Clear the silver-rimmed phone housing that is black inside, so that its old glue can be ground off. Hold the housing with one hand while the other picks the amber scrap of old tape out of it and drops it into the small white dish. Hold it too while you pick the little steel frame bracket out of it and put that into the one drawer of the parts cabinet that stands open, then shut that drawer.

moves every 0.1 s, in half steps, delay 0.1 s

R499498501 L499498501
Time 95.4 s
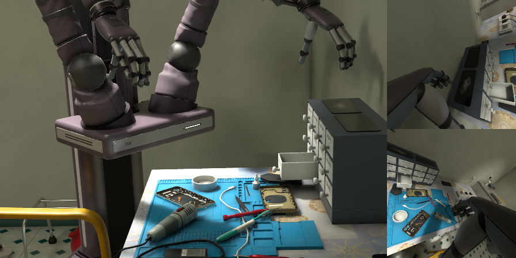C514 R456556590500600500567500426114t515476637i521609641m504609641r487610636l472611618e385482682 L581558631500600500433500575114t515524637i521391641m504391640r487390636l472389618e523485733

Lm500502500
Li498500500m500520499r500512501l500503502
Li496500500m500553482r501549491l498528508
Li495500500m502565459r502571464l501567494
Li496500500m503548444r504559438l505575459
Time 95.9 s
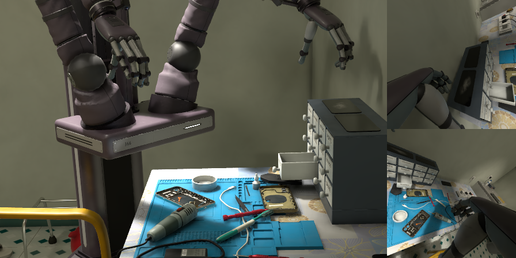C514 R456556590500600500567500426114t515476637i521609641m504609641r487610636l472611618e385482682 L581558631500600500433500575098t515525637i518391641m504432631r488425632l471408625e523485732

Lr502528452l507545439
Lr502505473l503511454
Lm500501495r500500490l502499484
Ll501498495
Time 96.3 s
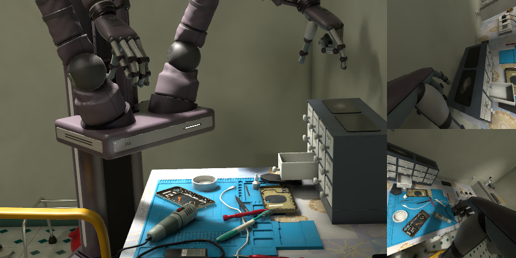C514 R456556590500600500567500426114t515476637i521609641m504609641r487610636l472611618e385482682 L581558631500600500433500575082t515525637i515390641m507465581r491468574l477469566e523485732

Rm500498500
Ri498500500m500476498r500488501l500497502
Ri496500500m501443479r501451491l498472508
Ri495500500m502434452r502429464l501433494
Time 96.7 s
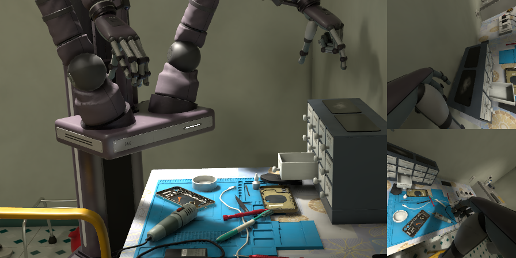C514 R456556590500600500567500426111t515476637i520609641m504593640r487602637l472608620e385482682 L581558631500600500433500575082t515525637i515390641m507465580r491468570l478468563e523485732

Ri496500500m502456447r504441438l505425459
Rm502483464r502472452l506455439
hold
Rm500499495r501499492l501504482
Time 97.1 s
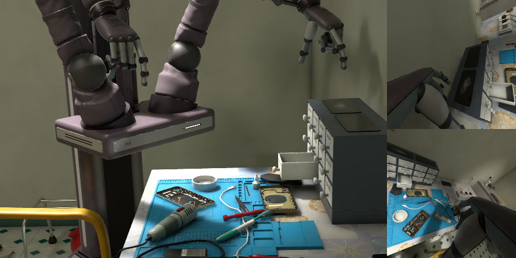C514 R456555590500600500567500426082t515475637i515609641m506535583r491531578l476529573e385482682 L581558631500600500433500575082t515525637i515390641m507465580r491468570l478468563e523485732

Rt500501500i500499500r500501493l501502495 Lt500499500i500501500
R503504503500498500500t500511502i500488500 L490504501499500501500t500489502i500512500
R507512502500494500500t500514502i500488500r500501498 L473512498496498501500t500486502i500512500
R514522501500490500500t500515502i500488500 L448522491493496504500t500485502i500512500
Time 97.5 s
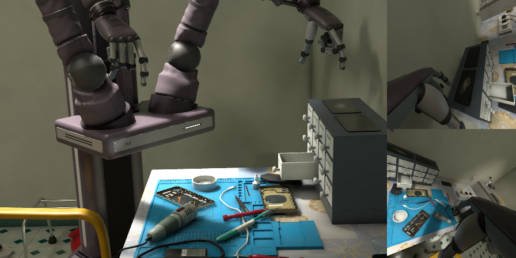C514 R457556590500600500567500426073t515480638i515602641m506535580r491532570l477532563e385482682 L581558631500600500433500575073t515520638i515398641m507465580r491468570l478468563e522485732

R518532499500486500500i500488500 L424532486490494504500i500512500
R523542498500484500500i500488499 L405542479488494505500i500512500
R527552497499480499500i500488494 L393548479487494507500i500512500
R531558496499476499500t500504498i500488486 L386552477486494508500t500496498i500512500
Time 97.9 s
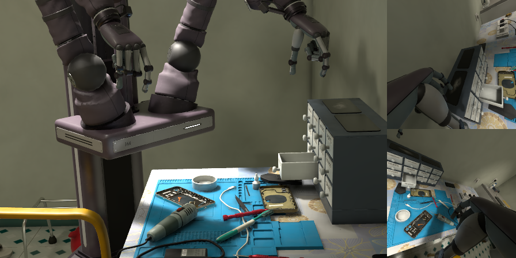C514 R460561589500600500572500431052t515494641i515586640m506535580r491532570l477532563e386482678 L570563628498600495431502572052t515506641i515413641m507465580r491468570l478468563e520484734

R534562496499474499500t500508496i500488484 L383552477486492508500t500491499i500512500
R535564497500474500500t500511490i500489489 L382554476484492509500t500489500i500512500
R535566497500474500500t499511485i500489496 L381554477484492509500t500489500i500512500
R537566496500472500500t500511485i501489499 L381554477484492509500t500490500i500512500
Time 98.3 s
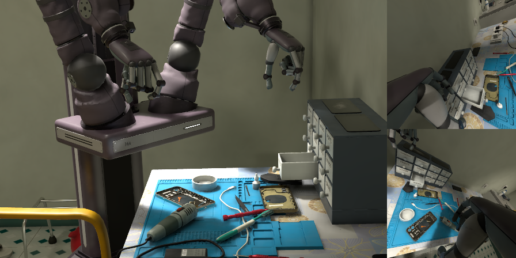C514 R465571589500600500581500441034t516504633i515570623m506535580r491532570l477532563e389482670 L552572623494599487428505569035t515497640i515429641m507465580r491468570l478468563e515482734

R537566496499472499500t500512491i501488500 L381554477484492509500t500492500i500510500
R537566496499472499500t500510497i500495500 L381554477484492509500t500493500i500505500
R537566496499474499500t501512499i501495500 L381554477484492509500t500493500i500503500
R535568497500474500500t501509500 L382554476484492509500t500492500
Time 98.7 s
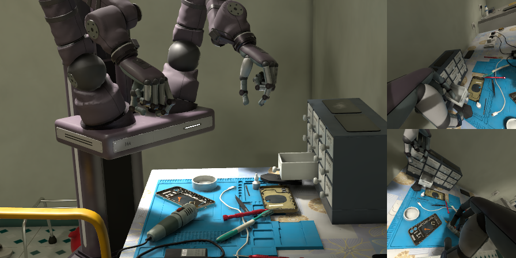C514 R471581588500600500589500454014t515518622i516559623m506535580r491532570l477532563e395482661 L534580619491597479425507566019t515486640i515439641m507465580r491468570l478468563e511482731

R535568497500474500500t501507500 L382554476483492508500
R534570499500474500500t499497500i500496499l500500499 L382554476483492508500t500491498i501511496m500500498r500499499l500500499
R534570499500476500500t500504498i502490495m500500497r500501497l500500497 L383554477484492509500t500495500i500501500m500499500r500499500l500501500
R531570498500478500500t500502500i499500500m500501500r499500500l500499500 L382552476484492509500t500494499i500505498
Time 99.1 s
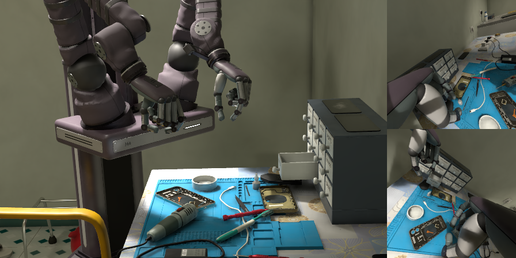C514 R476592587500600500594500467006t516524622i517555623m506535580r491532570l477532562e402484651 L516589614489595471422510562006t515477639i516446639m507465579r491468569l478468562e509483724

R528572501500478500500i499503501m500500501r500500501 L382552476484494509500t501485497i501512495m500500498r500500497l500500498
R525570501499480499500m500500502 L386552477486494508500t500500501i500497501m500500501r500501500l500499500e485528424
R524568505499482499500 L393554479486494508500t499504501i499492503e522544417
R521564505499486499500 L399556479487494507500t499508502m500500502l500500501e566570406
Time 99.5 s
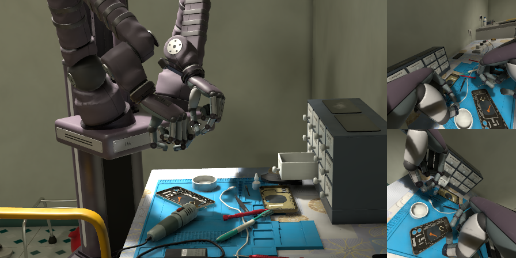C514 R481604586500600500598500478003t516527622i517556623m506535580r491532570l477531563e409488641 L497597610486592463419511558000t516470639i516448639m507465579r491468569l478468562e507486714

R517564506500488500500 L402562476487494507500e603606388
R514562509500490500500 L405568474486494508500e618642374
R510558510500492500500 L412576472486494508500e610668371
R505552512 L423582473488494508500e587678382
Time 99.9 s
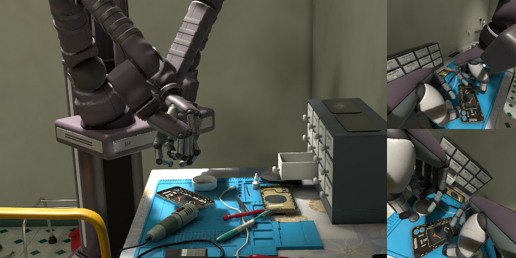C514 R484614587500600500599500485004t516527622i516556623m507535580r491532570l477531563e413492633 L482608606485589457417512555007t515475640i515441641m507465580r491468570l478468562e518499697

R502546511 L446584477490496507500e562664405
R501538510 L465578480e538636429
R500530508 L484566485e522600453
R500522508 L493552490e513570469
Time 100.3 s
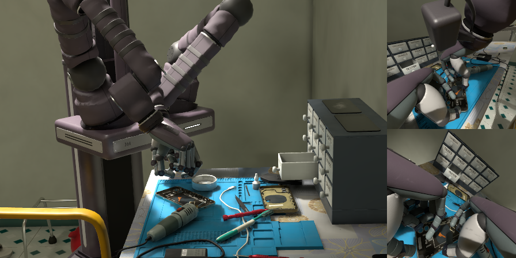C514 R484621588500600500599500486004t516527622i516556623m506535580r491532570l477531563e414496628 L474620601483586453416512552007t515475640i515441641m507465580r491468570l478468562e529524681

Le506542483
L500516500
hold
hold
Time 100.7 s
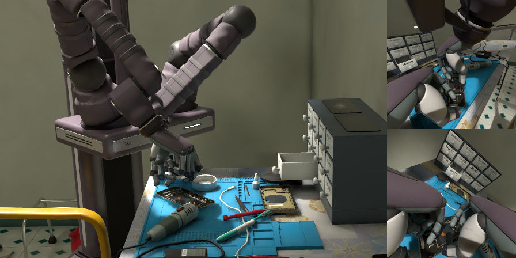C514 R484623589500600500599500486004t516527622i516556623m507535580r491532570l477531563e414497626 L473626600483586452416512552007t515475640i515441641m507465580r491468570l478468562e531533677

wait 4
R501496504 L500496503
hold
hold
hold
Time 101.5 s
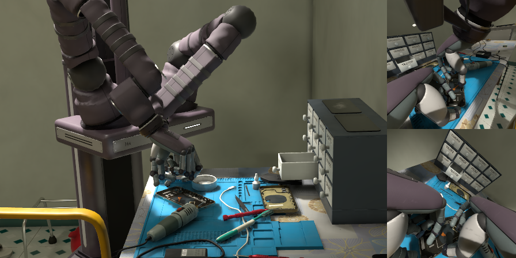C514 R484623589500600500599500486004t516527622i516556623m507535580r491532570l477531563e414497626 L473626600483586452416512552007t515475640i515441641m507465580r491468570l478468562e531533677

Lt500496500i500503500
L500504503500498500500t500494500i500505500
L499514501t500494500i500505500
L499518501t500495500i500506500
L500518500t500495500i500506500
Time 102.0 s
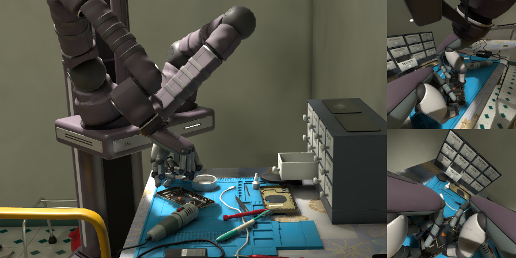C514 R484623589500600500599500486004t516527622i516556623m507535580r491532570l477531563e414497626 L473627600483586452415512552000t515469640i515446641m507465580r491468570l478468562e531533677

L501512501t500495500i500506500
L500510503t500495500i500506500
L500508503t500498499i500503499
L500510503t500494498i501507497m500500498r500499498l500500498
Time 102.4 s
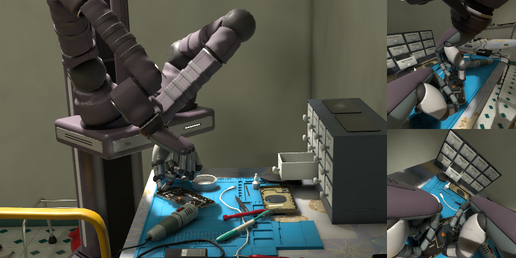C514 R484623589500600500599500486004t516527622i516556623m506535580r491532570l477531563e414497626 L473629600483586452415512552000t515464640i515452642m507465580r491468570l478468562e530535676

Lt500496499i501505498m500500496r500499497l500500497
Lt500494498i501506497r500499497
Lm500500496r500499497l500499497
Li500504498m500500496r500499497
hold
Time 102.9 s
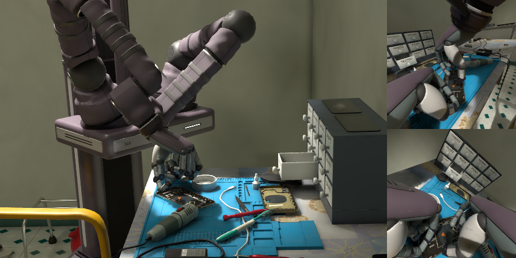C514 R484623589500600500599500486004t516527622i516556623m506535580r491532570l477531563e414497626 L473629600483586452415513552000t515463639i516455640m507465576r491467566l478468559e530536675

hold
R500500500 L501506501
R499510499
R499520496
R499530496
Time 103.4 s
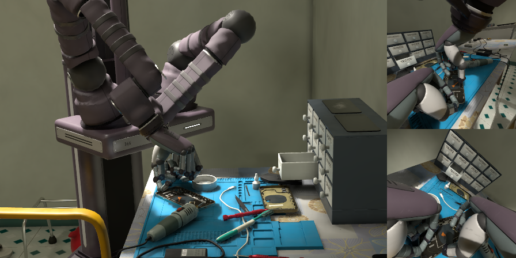C514 R484624589500600500599500486004t516527622i516556623m506535580r491532570l477531563e414497626 L473629600483586452415513552000t515463639i515455640m507465573r491466564l478467558e530536675

R499536496
R499536499
R499534499
R500530500
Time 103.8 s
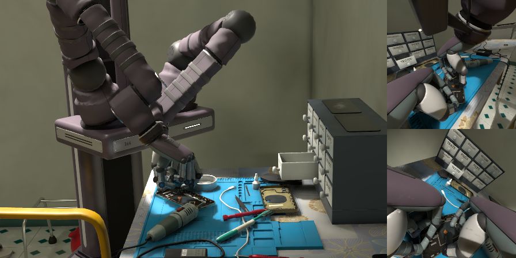C514 R484629588500600500599500486004t516527622i516556623m507535580r491532570l477531563e415501622 L473629600483586452415513552000t515463639i515455640m507465573r491466564l478467558e530536675

R501526501
R501518501
R499510501
R499506501
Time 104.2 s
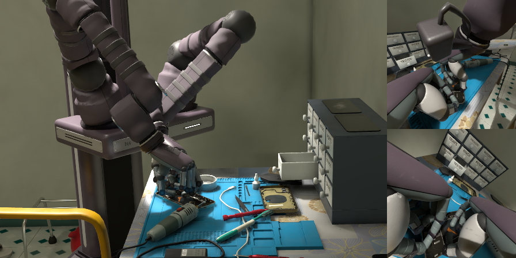C514 R484633588500600500599500486004t516527622i516556623m507535580r491532570l477531563e415504619 L473629600483586452415513552000t515463639i515455640m507465573r491466564l478467558e530536675

R500504503500498500500
hold
hold
R500498503500500500500t501502500i500498501 Le513522499
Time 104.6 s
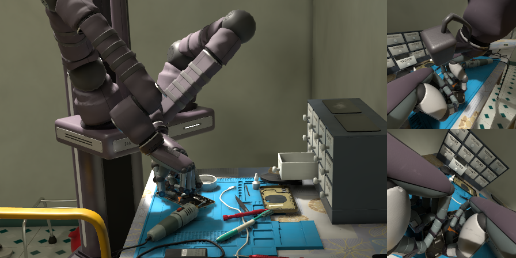C514 R484634588500600500599500487003t516527622i517556622m507535580r491532570l477531563e415505618 L473629600483586452415513552000t515463639i515455640m507465573r491466564l478467558e530536675

Rt501505500i500496501
R500500503
Ri500495500
Ri501495500
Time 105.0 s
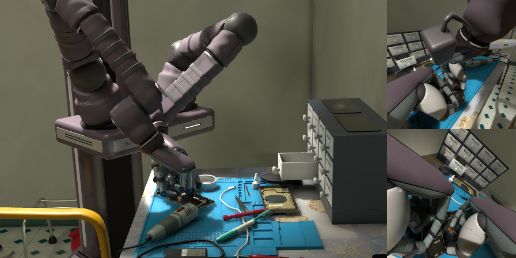C514 R484634588500600500599500487000t517531622i517553623m507535580r491532570l477531563e415505618 L473629600483586452415513552000t515463639i515455640m507465573r491466564l478467558e532538675

Rt500501500i501495500
Rt499498499i500499499l500501500
Rt500501498i500498498m500501498r500500498l500501499
Rt500504498i500496497m500500496r500500496l501501497
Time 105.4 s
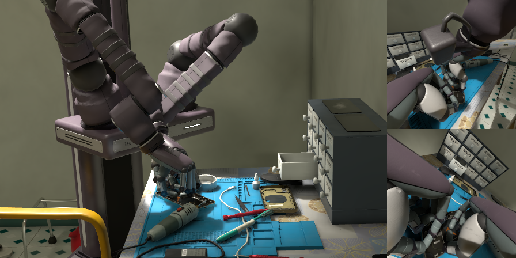C514 R484634588500600500599500487000t517531622i517550623m507535580r491532570l477531563e415505618 L473629600483586452415513552000t515463639i515455640m507465573r491466564l478467558e532538675

R500500503t501506498i501494497m500500496
Rm500500496r500500496l500501497
Ri501495498m500500496r500501496l500500497
Ri501494498m500500496l500500497
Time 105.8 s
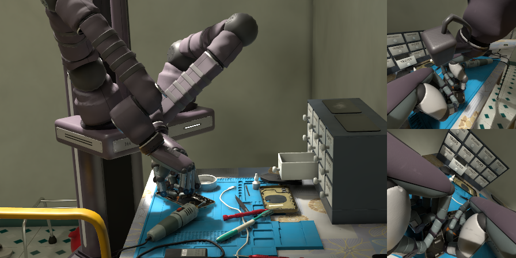C514 R484634588500600500599500487000t517531621i517550622m507535575r491532566l478532559e415505618 L473629600483586452415513552000t515463639i515455640m507465573r491466564l478467558e532538675

Rm500500496r500501497l500501497
Rm500500496r500501497l500501497
Rm500500496r500501497l500501497
Rm500501497r500501497l499501497
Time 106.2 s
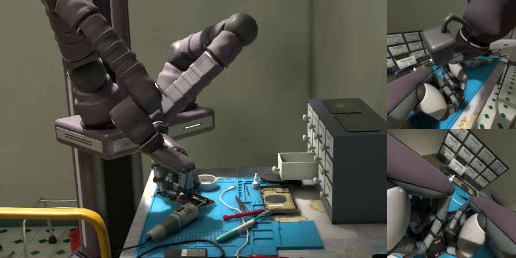C514 R484634588500600500599500487000t517531621i517550622m507535570r491534562l478533555e415505618 L473629600483586452415513552000t515463639i515455640m507465573r491466564l478467558e532538675

hold
Rm500502499r500501498l499501499
hold
hold
R501486504500496500500
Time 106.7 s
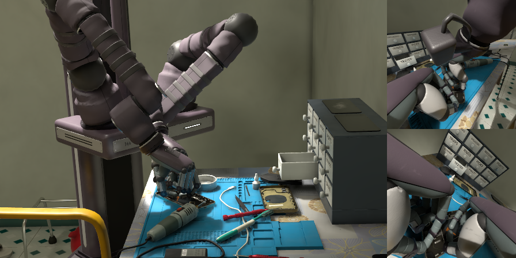C514 R484634588500600500599500487000t517531621i517549622m507537566r491535558l477535552e415505618 L473629600483586452415513552000t515463639i515455640m507465573r491466564l478467558e532538675

R503472506500492500500
R508464506500482500500t500505498i501495497m500500499r499501500l500501499 Lt500494498i500503499r500500499l500500499
R514464509500472500500t500503499i501497498l500501500
R519472512500460500500t500502499m500500502r500500502l500500501
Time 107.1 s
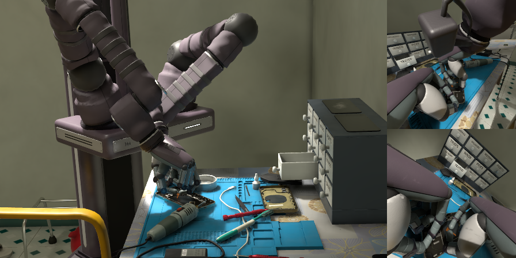C514 R484631588500600500600500490000t517531621i517550623m507537566r491536558l477535552e414503620 L473629600483586452415513552000t515463639i515455640m507465573r491466564l478467557e532538675

R522480515500454500500i500498498m500499503r500499503l501499502 Lt500495499i501505498
R524488514500450500500m500499504l501498502
R525492515500448500500r500499502l500499502
R525494515500448500500
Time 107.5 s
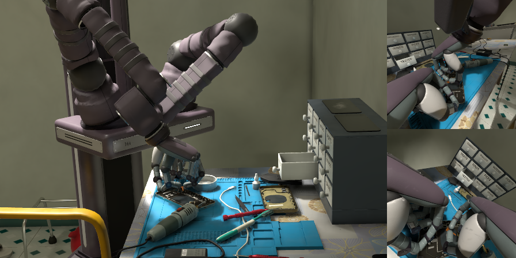C514 R487628590500600500599500513000t517531621i517550622m507536569r491535560l478534554e415504619 L473629600483586452415513552000t516462639i515455640m507465573r491466563l478467557e532538675

R525496518500448500500t500503499i500497499m500500501
R525496518500448500500
R525496521500446500500
R526496525500446500500
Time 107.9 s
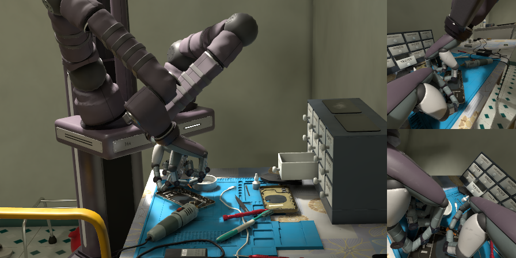C514 R491627592500600500592500540000t516531621i517550623m507536570r491535561l477534555e417507616 L473629600483586452415513552000t516463639i516455640m507465573r491466563l478467557e532538675

R526496531500448500500
R527494538500448500500
R526494546500450500500
R526496558500452500500
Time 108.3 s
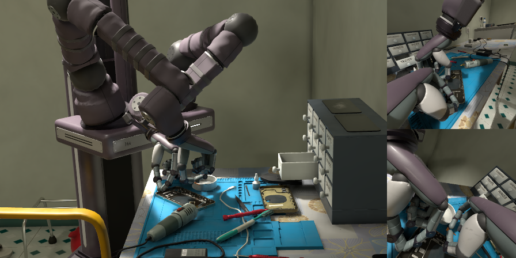C514 R495627596500600500577500564000t516531621i517550623m507536570r491535561l477534555e421510613 L473629600483586452415513552000t516463639i516455640m507465573r491466563l478467557e532538675

R523500566500458500500
R517508560500468500500
R512514546500478500500
R507514529500486500500
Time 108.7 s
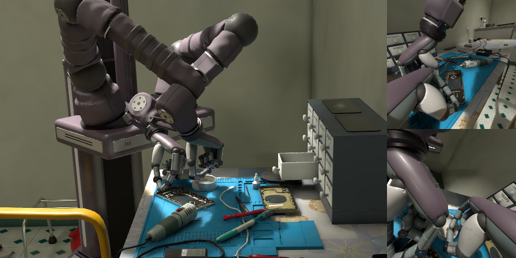C514 R499627605500600500560500580000t516531621i517550623m507536570r491535561l477534555e425512613 L473629600483586452415513552000t516463639i516455640m507465573r491466563l478467557e532538675

hold
hold
hold
hold
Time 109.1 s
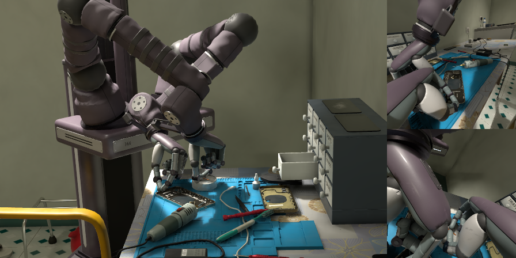C514 R500629609500600500555499584000t516531621i517550623m507536570r491535561l477534555e427513612 L473629600483586452415513552000t516463639i516455640m507465573r491466563l478467557e532538675

Rt500502500
Rt500501500i500499500
Rt500499500i500501500
Rt500496500i500504500
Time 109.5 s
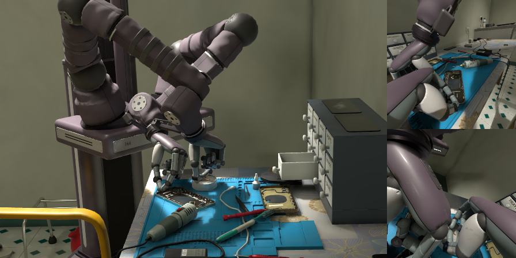C514 R500629609500600500555499584000t516531621i517550623m507536570r491535561l477534555e427513612 L473629600483586452415513552000t516463639i516455640m507465573r491466563l478467557e532538675

Rt499494500i499506500
Ri499507500m500499504r500499504l500499503
Rt500498500m500499507r500498506l500498505
Rm500499507r500498506l500499505
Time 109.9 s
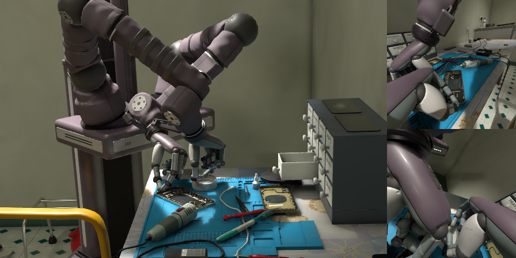C514 R500629609500600500555499584006t516526621i516557623m507535573r491534564l477533557e427513612 L473629600483586452415513552000t516463639i516455640m507465573r491466563l478467557e532538675

Ri500501500m500500505r500499504l501499504
R500488497499504501500r500499503
R500480492499510501500
R501476480500522500500m500500501l500500501
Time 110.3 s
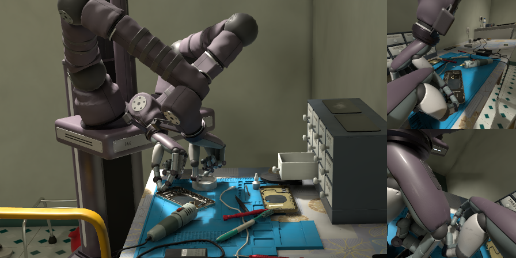C514 R500628608500600500555500583006t516526621i516559623m507535579r491532569l478532562e427513612 L473629600483586452415513552000t516463639i516455640m507465573r491466563l478467557e532538675

R503478470500532500500
R502484460500540500500
R502486455500546500500
R502490452500548500500
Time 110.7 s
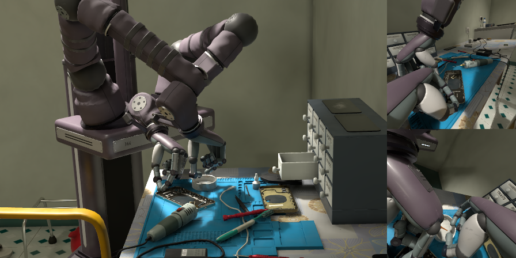C514 R500625604500600500568500573006t516526621i516559623m507535579r491532570l478532563e425510614 L473629600483586452415513552000t516463639i516455640m507465573r491466563l478467557e532538675

R501492450500550500500
R499494452499550499500
R495494453499552499500
R490494454499552499500
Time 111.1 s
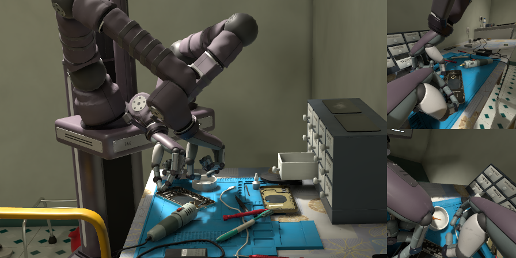C514 R500624596500600500585500553006t516526621i516559623m507535579r491532570l478532563e423509615 L473629600483586452415513552000t516463639i516455640m507465573r491466563l478467557e532538675

R485492454500550500500
R482492457500550500500
R478492458500550500500
R476494459500550500500
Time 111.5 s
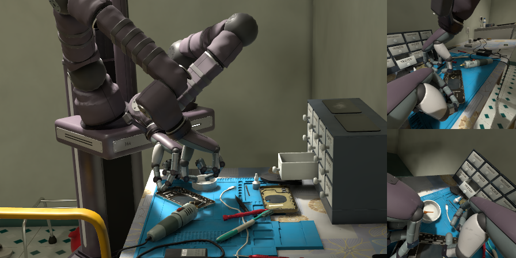C514 R498624589500600500596500527006t516526621i516559623m507535579r491532570l478532563e421506617 L473629600483586452415513552000t516463639i516455640m507465573r491466563l478467557e532538675

R473494459500550500500
R473496462500548500500
R474498466497542500500
R481502474497534500500
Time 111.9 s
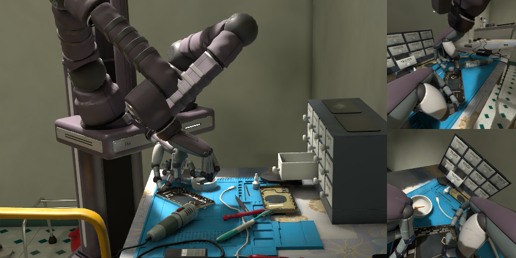C514 R494623582500600501600500501006t516526621i516559623m507535579r491532570l478532563e419504619 L473629600483586452415513552000t516463639i516455640m507465573r491466563l478467557e532538675

R485504481497526500500
R492504488
R495502494500508500500
hold
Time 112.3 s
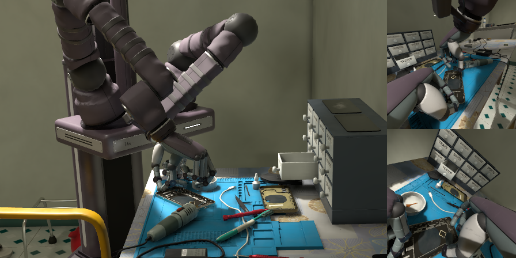C514 R492624579500600500599500488006t516526621i516559623m507535579r491532570l478532563e419502621 L473629600483586452415513552000t516463639i516455640m507465573r491466563l478467557e532538675

hold
hold
R500500503
R500508503
R501518501
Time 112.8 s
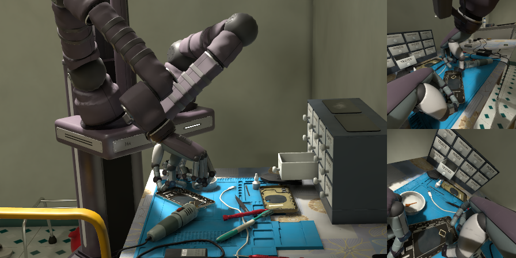C514 R492624579500600500599500487006t516526621i516559623m507535579r491532570l478532563e419502621 L473629600483586452415513552000t516463639i516455640m507465573r491466563l478467557e532538675

R500528500
R500534500
R500536500
R501532501
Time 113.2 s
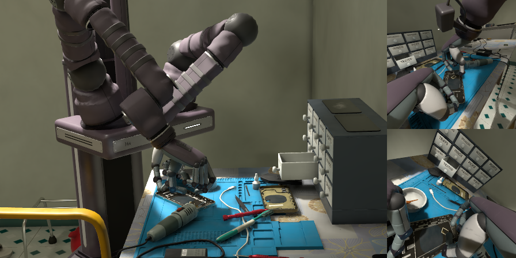C514 R491628578500600500599500487006t516526621i516559623m507535579r491532570l478532563e420505618 L473629600483586452415513552000t516463639i516455640m507465573r491466563l478467557e532538675

R501530501
R500526500
R499520501
R500512503
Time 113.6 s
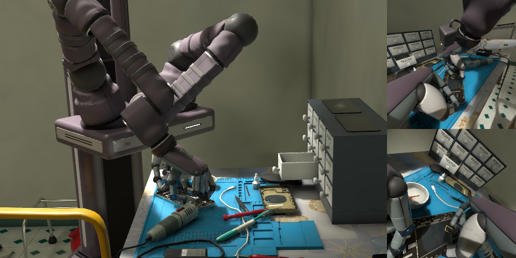C514 R492633578500600500599500487006t516526621i516559623m507535579r491532570l478532563e420508616 L473629600483586452415513552000t516463639i516455640m507465573r491466563l478467557e532538675

R500506503
R500506503
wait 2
R500498503t500504501i500496501
R500502503
R499504501i500496501 Lt501494499i500503499
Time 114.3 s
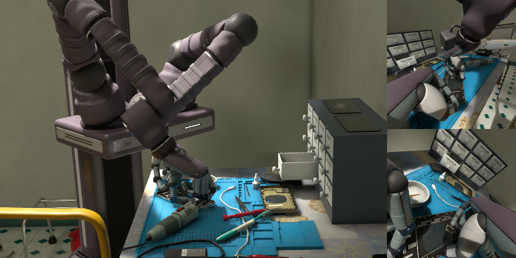C514 R492634578500600500599500487005t516526621i516558622m507535579r491532570l478532563e421509615 L473629600483586452415513552000t516463639i516455640m507465573r491466563l478467557e532538675

Rt501503500i501495500
R497506503t500499499i500498499
Rt500502498i501496498m500500498r500501498l500500498 Lt499495498i501506497
Rt500505498i501495497m500500496r500500496l500500497
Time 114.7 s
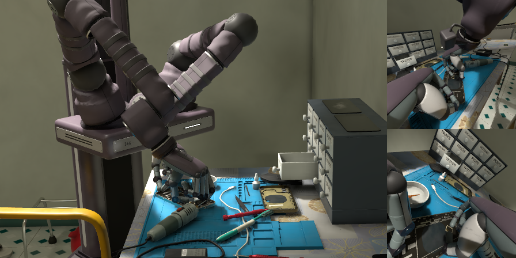C514 R492634578501600500599499487002t516528622i517555623m507535579r491532570l478532563e421509615 L473629600483586452415513552000t517462639i515454640m507465573r491466563l478467557e532538675

Rr500500496l500500497
Ri501494498m500500496r500501496l500500497
Rm500500496r500501496l500501497
L500508503
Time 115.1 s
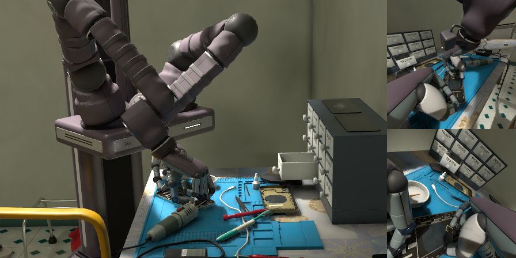C514 R492634578501600500599499487002t516528621i517555622m507535575r491532565l478532559e420509615 L473629600483586452415513552000t516463639i515455640m507465573r491466563l478467557e532538675

Rm500500496r500501497l500501497
Rm500500496r500501497l500501497 L500506503
hold
Rm500501497r500501497l499501497
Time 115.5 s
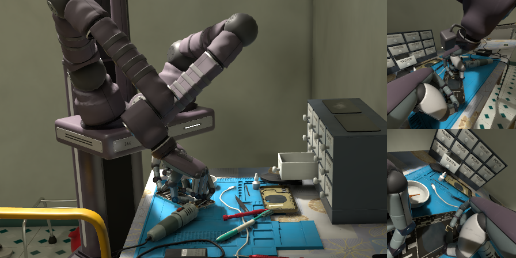C514 R492634578501600500599499487002t517528621i517555622m507535570r491534561l478533555e420509615 L473630600483586451415513552000t516463639i515455640m507465573r491466563l478467557e532538675

L500508503
hold
R498502504m500502498r500502499l500501499
R503486506501502501500
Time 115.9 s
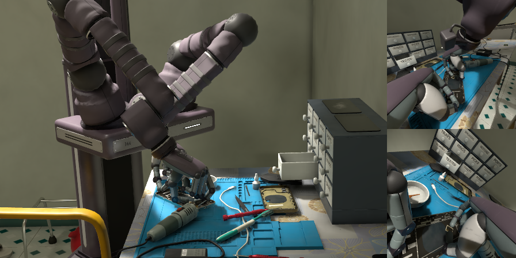C514 R492634578501600500599499487002t516528621i517555622m507536567r491535558l477534552e420509615 L473630600483586451415513552000t516463639i515455640m507465573r491466563l478467557e532538675

R514466509501504501500
R542448519503514503500
R571438530507522505500 L501506504
R597440541508532506500
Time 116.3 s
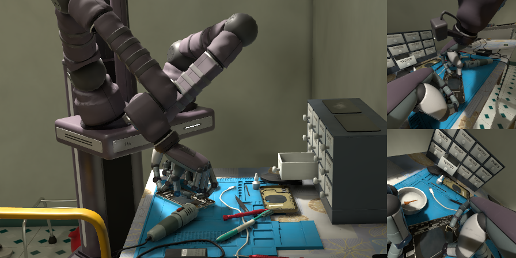C514 R495630579500600501599501483003t516528622i517555623m507538565r491537557l477535552e422506617 L473630600483586451415513552000t516463639i515455640m507465573r491466563l478467557e532538675

R611444544511536506500
R620448547511540509500
R624450549511542509500 Lt501494499i501505499
R630450552511542509500
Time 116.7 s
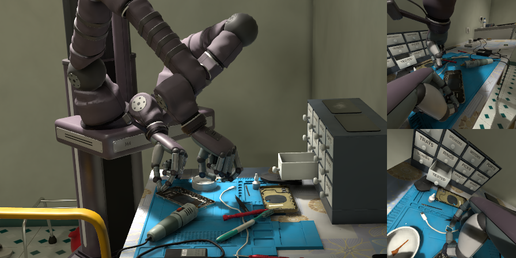C514 R511622586497600508593506465003t516528622i517555623m507538565r491537557l477535552e439499629 L473630600483586451415513552000t516463639i515455640m507465573r491466563l478467557e532538675

R631448553510542507500
R631448553510542507500 Lt499495498i501506497
R630450552510544507500
R627452552510542507500
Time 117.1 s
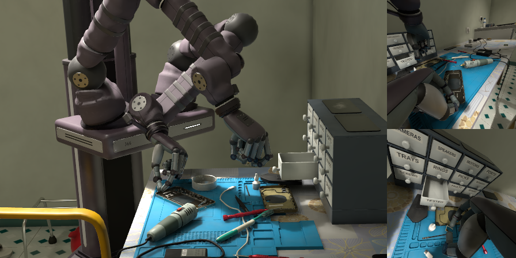C514 R531614594495599516583513446003t516528622i517555623m507538565r491537557l477535552e460498646 L473629600483586451415513552000t517463639i516454640m507465573r491466563l478467557e532538675

R621454549511540506500
R606464544510536505500
R586476537507530505500 L499508501
R560500526504520504500
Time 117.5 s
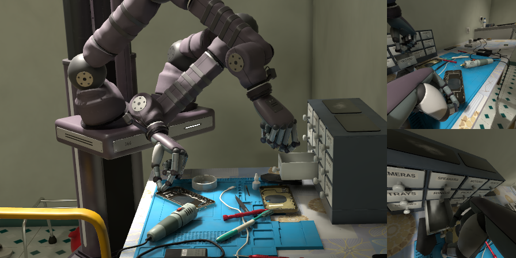C514 R549608602495597523569519430003t516528622i517555623m507538565r491537557l477535552e476504662 L473630600483586451415513552000t516463639i516454640m507465573r491466563l478467557e532538675

R539524516503512503500
R522542507
R513550502
R507544502
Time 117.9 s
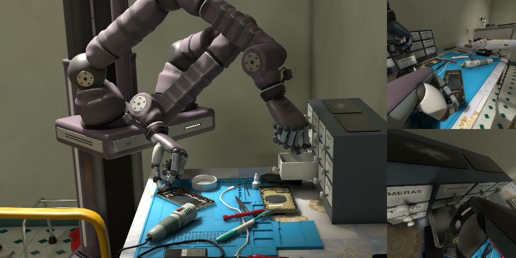C514 R556611604495597525564522426003t516528622i517555623m507538565r491537557l477535552e482510666 L473630600483586451415513552000t516463639i516455640m507465573r491466563l478467557e532538675

R504534502
R501522501
hold
hold
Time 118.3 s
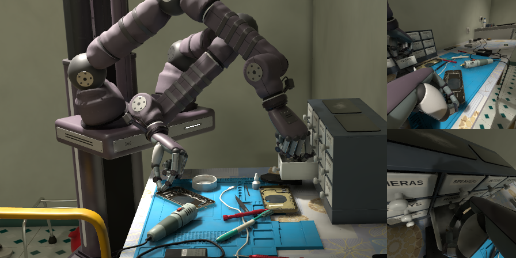C514 R557617604495597525564522426003t516528622i517555623m507538565r491537557l477535552e485513665 L473630600483586451415513552000t516463639i516455640m507465573r491466563l478467557e532538675

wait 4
R497498500
hold
hold
Rt500503499i500497498
Rt500501500i500499500
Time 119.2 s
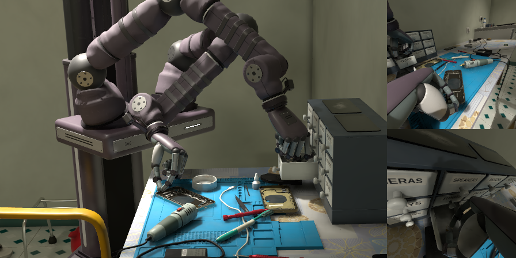C514 R557617604496597525564522426003t516528622i517555623m507538565r491537557l477535552e485513665 L473630600483586451415513552000t516463639i516455640m507465573r491466563l478467557e532538675

Rt500498500i500502500
Rt500497500i500503500
Rm500500501r500500501l500500501
Rt500499500i500502500m500498506r500498505l500498505
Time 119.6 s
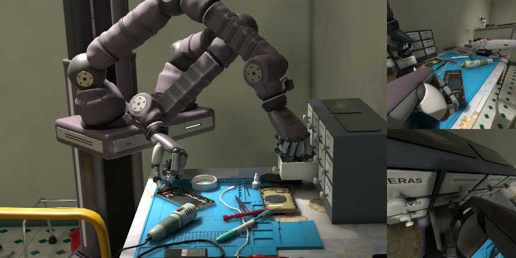C514 R557617604496597525564522426006t516527622i517556623m507538565r491537557l477535552e485513665 L473630600483586451415513552000t516463639i516455640m507465573r491466563l478467557e532538675

R496490501m500499507r500498506l501497507
R494470503m500499507r500498506l501497507
R492452500i499500500m499500507r500498506l500499505
R489444500497496500500m499499507r500498506l500499504
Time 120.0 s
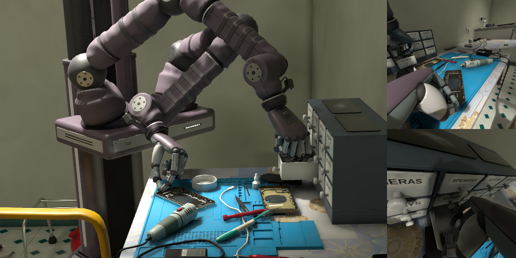C514 R556616604495597525564522426007t516526622i517558623m507536572r491534563l478532559e484512665 L473630600483586451415513552000t516463638i516455640m507465573r491466563l478467557e532538675

R485450495494492500500m500499505
R478464491490484501500l500500501
R469478485486476499500
R461492479480468499500r500500501
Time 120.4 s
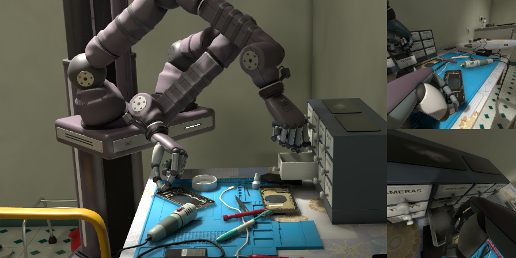C514 R554608603495597522566520428006t516526622i516559623m507535579r491532569l478531562e481508666 L473630600483586451415513552000t516463638i516454640m507465573r491466563l478467557e532538675

R456500476476462500500
R453504473473460500500
R450506473472458502500
R449506471470456500500
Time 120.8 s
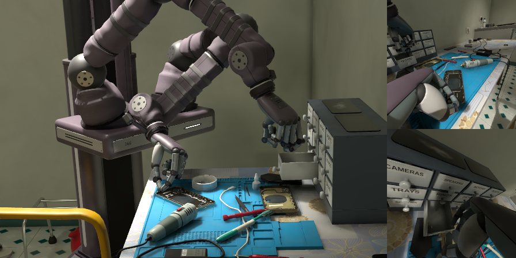C514 R548608599492599510578512439006t516526622i516559623m507535579r491532570l478532562e476503664 L473630600483586451415513552000t516463638i516455640m507465573r491466563l478467557e532538675

R449508471472456499500
R449508471472456499500
R449510471472456499500
R450512473470456500500
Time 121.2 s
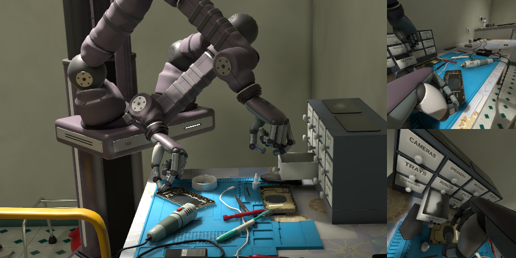C514 R540609593492599492590504458006t516526622i516559623m507535579r491532570l478532562e469499659 L473630600483586451415513552000t516463638i516455640m507465573r491466563l478467557e532538675

R453514475470456500500
R458520481473458500500
R464526484473458500500
R471534489473458500500 Lt500495499i500505498
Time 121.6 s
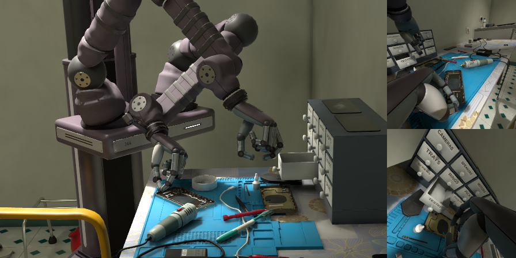C514 R533612588495597475598500480006t516526622i516559623m507535579r491532570l478532562e461496651 L473630600483586451415513552000t516463638i516454640m507465573r491466563l478467557e532538675

R478540493472456499500
R486544499472458499500
R494544503475462499500e492522456
R501542504480468499500e500524462
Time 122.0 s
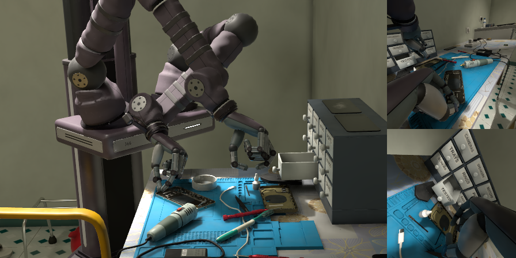C514 R529617586502592461600499503006t516526622i516559623m507535579r491532570l478532562e457497644 L473630600483586451415513552000t517463639i515454640m507465573r491466563l478467557e532538675

R510538505483474499500e508524468
R520530504489480500500e518524478 L500506503
R531522501492488500500e526524490
R541514500e530524497
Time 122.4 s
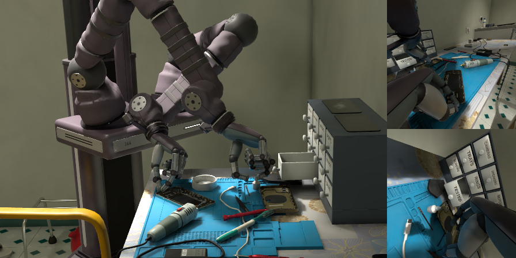C514 R531623586509587452598500518006t516526622i516559623m507535579r491532570l478532562e458501639 L473630600483586451415513552000t517463639i515454640m507465573r491466563l478467557e532538675

R551510499e535524503
R559506500e541526506
R569506498e546530509
R575506499500500500500i500501500e549534512
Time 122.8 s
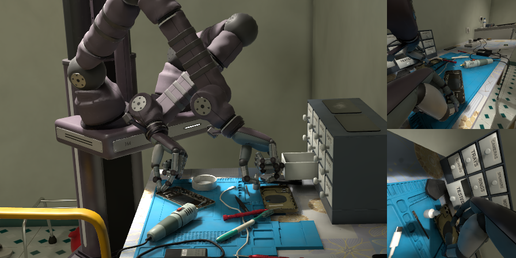C514 R538626585511586451598500521006t516526622i516558623m507535579r491532570l478532562e462504639 L473630600483586451415513552000t517463639i515454640m507465573r491466563l478467557e532538675

R575506499e550536513
R572504499
R564504498
R551502499
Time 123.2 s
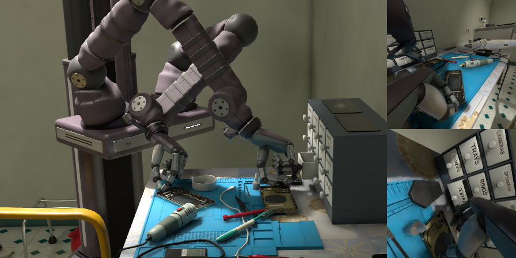C514 R549627585511587451598500521006t516526622i516558623m507535579r491532570l478532562e469509640 L473630600483586451415513552000t517463639i515454640m507465573r491466563l478467557e532538675

R535502500i500502500
R523500501
R513500502
hold
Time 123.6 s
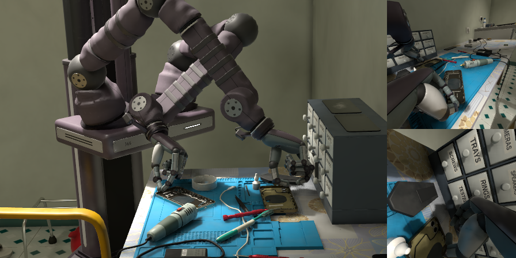C514 R555627584511587451598499521006t516526622i516558622m507535579r491532570l478532562e473512641 L473630600483586451415513552000t517463639i515454640m507465573r491466563l478467557e532538675

R507498502i499501501
hold
R507498502
R506498500
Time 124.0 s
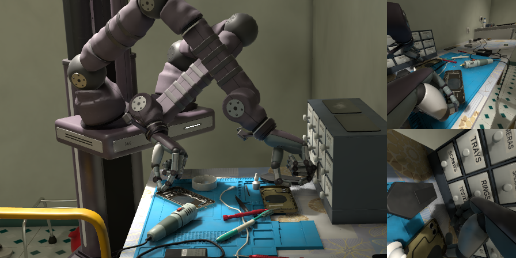C514 R557628584511587451598499521006t516526622i516559623m507535579r491532570l478532562e474513641 L473630600483586451415513552000t517463639i515454640m507465573r491466563l478467557e532538675

R506498500
R506498500
R506498500
Ri500501500
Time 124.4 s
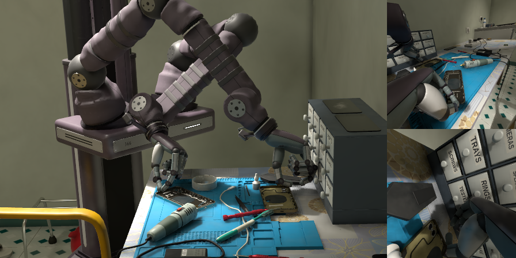C514 R557627584511586451598499521006t516526622i516558623m507535579r491532570l478532562e474513641 L473630600483586451415513552000t517463639i515454640m507465573r491466563l478467557e532538675

hold
Ri500501499
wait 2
R482490501i499502500 L500504503t500497500i501503499e504510499
R459480500 L500498503t500499500i500501500e513516502
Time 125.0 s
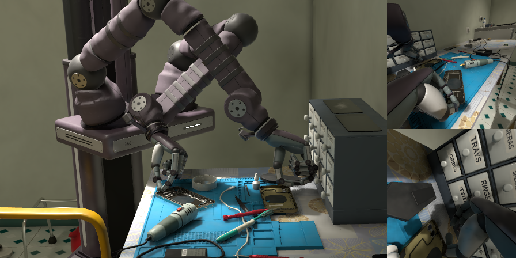C514 R558628584511586451598499522006t516526622i516558622m507535579r491532570l478532562e474513641 L473630600483586451415513552000t517463639i515454640m507465573r491466563l478467557e532538675

R428460493 L500488503t500502500i500498500e518516505
R406444484i500499500 L500476503t500504500i500496500e519510509
R395430469 L498460507t500510500i500489500m500500501r500500501l500500501e518494513
R395422460 L495446510t499520500i499479500m500500503r500501504l500501503
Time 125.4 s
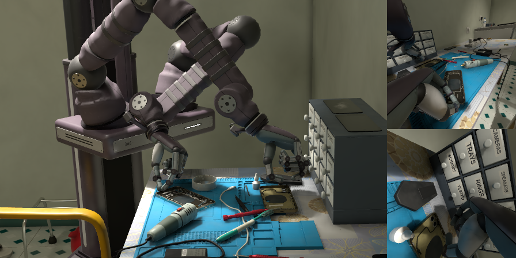C514 R550623583511586451598500521007t516526622i516560622m507535579r491532570l478532562e468508640 L473628600483586452415512552000t517465639i515452640m507465573r491466563l478467557e534540676

R403424457 L495438515m500501504r500501505l500501504
R414430460 L495436518i500489500m500501504r500501505l500501504
R431444466 L494442520t499504500m500500504
R447456475 L495450518l500500502
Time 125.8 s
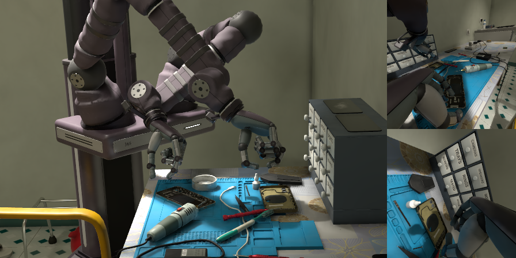C514 R534612577511586451598499521007t516526622i516559622m507535579r491532570l478532562e451499636 L473620602483586452415512552020t516484639i515432640m507466577r491467568l478468561e535536679

R468472486 L495460515r500500501
R483484494 L497470514
L497478508
hold
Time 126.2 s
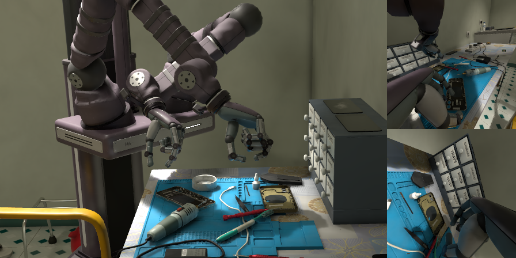C514 R528607574511587451598500521007t516526622i516559622m507535579r491532570l478532562e442496634 L472613604483586452415512552022t515485639i515431640m507465580r491468570l478468563e536531681

hold
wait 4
R501498504
hold
hold
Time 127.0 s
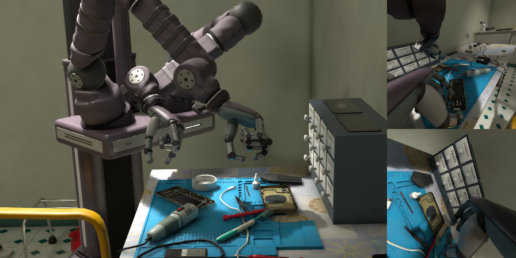C514 R527606573511587451598500521007t516526622i516559622m507535579r491532570l478532562e442496634 L472612605483586452415512552022t515485639i515431640m507465580r491468570l478468563e536530682

hold
hold
hold
hold
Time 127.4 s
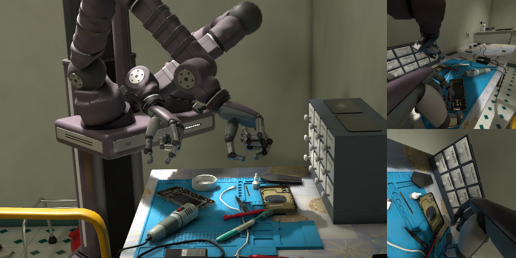C514 R527606574511587451598500521007t516526622i516559622m507535579r491532570l478532562e442496634 L472612605483586452415512552022t515485639i515431640m507465580r491468570l478468563e536530682

hold
hold
hold
hold
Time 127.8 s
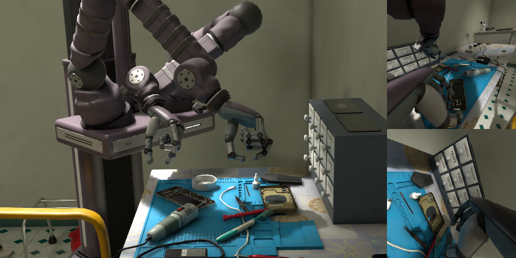C514 R527606574511587451598500521007t516526622i516559622m507535579r491532570l478532562e442496634 L472612605483586452415512552022t515485639i515431640m507465580r491468570l478468563e536530682

done
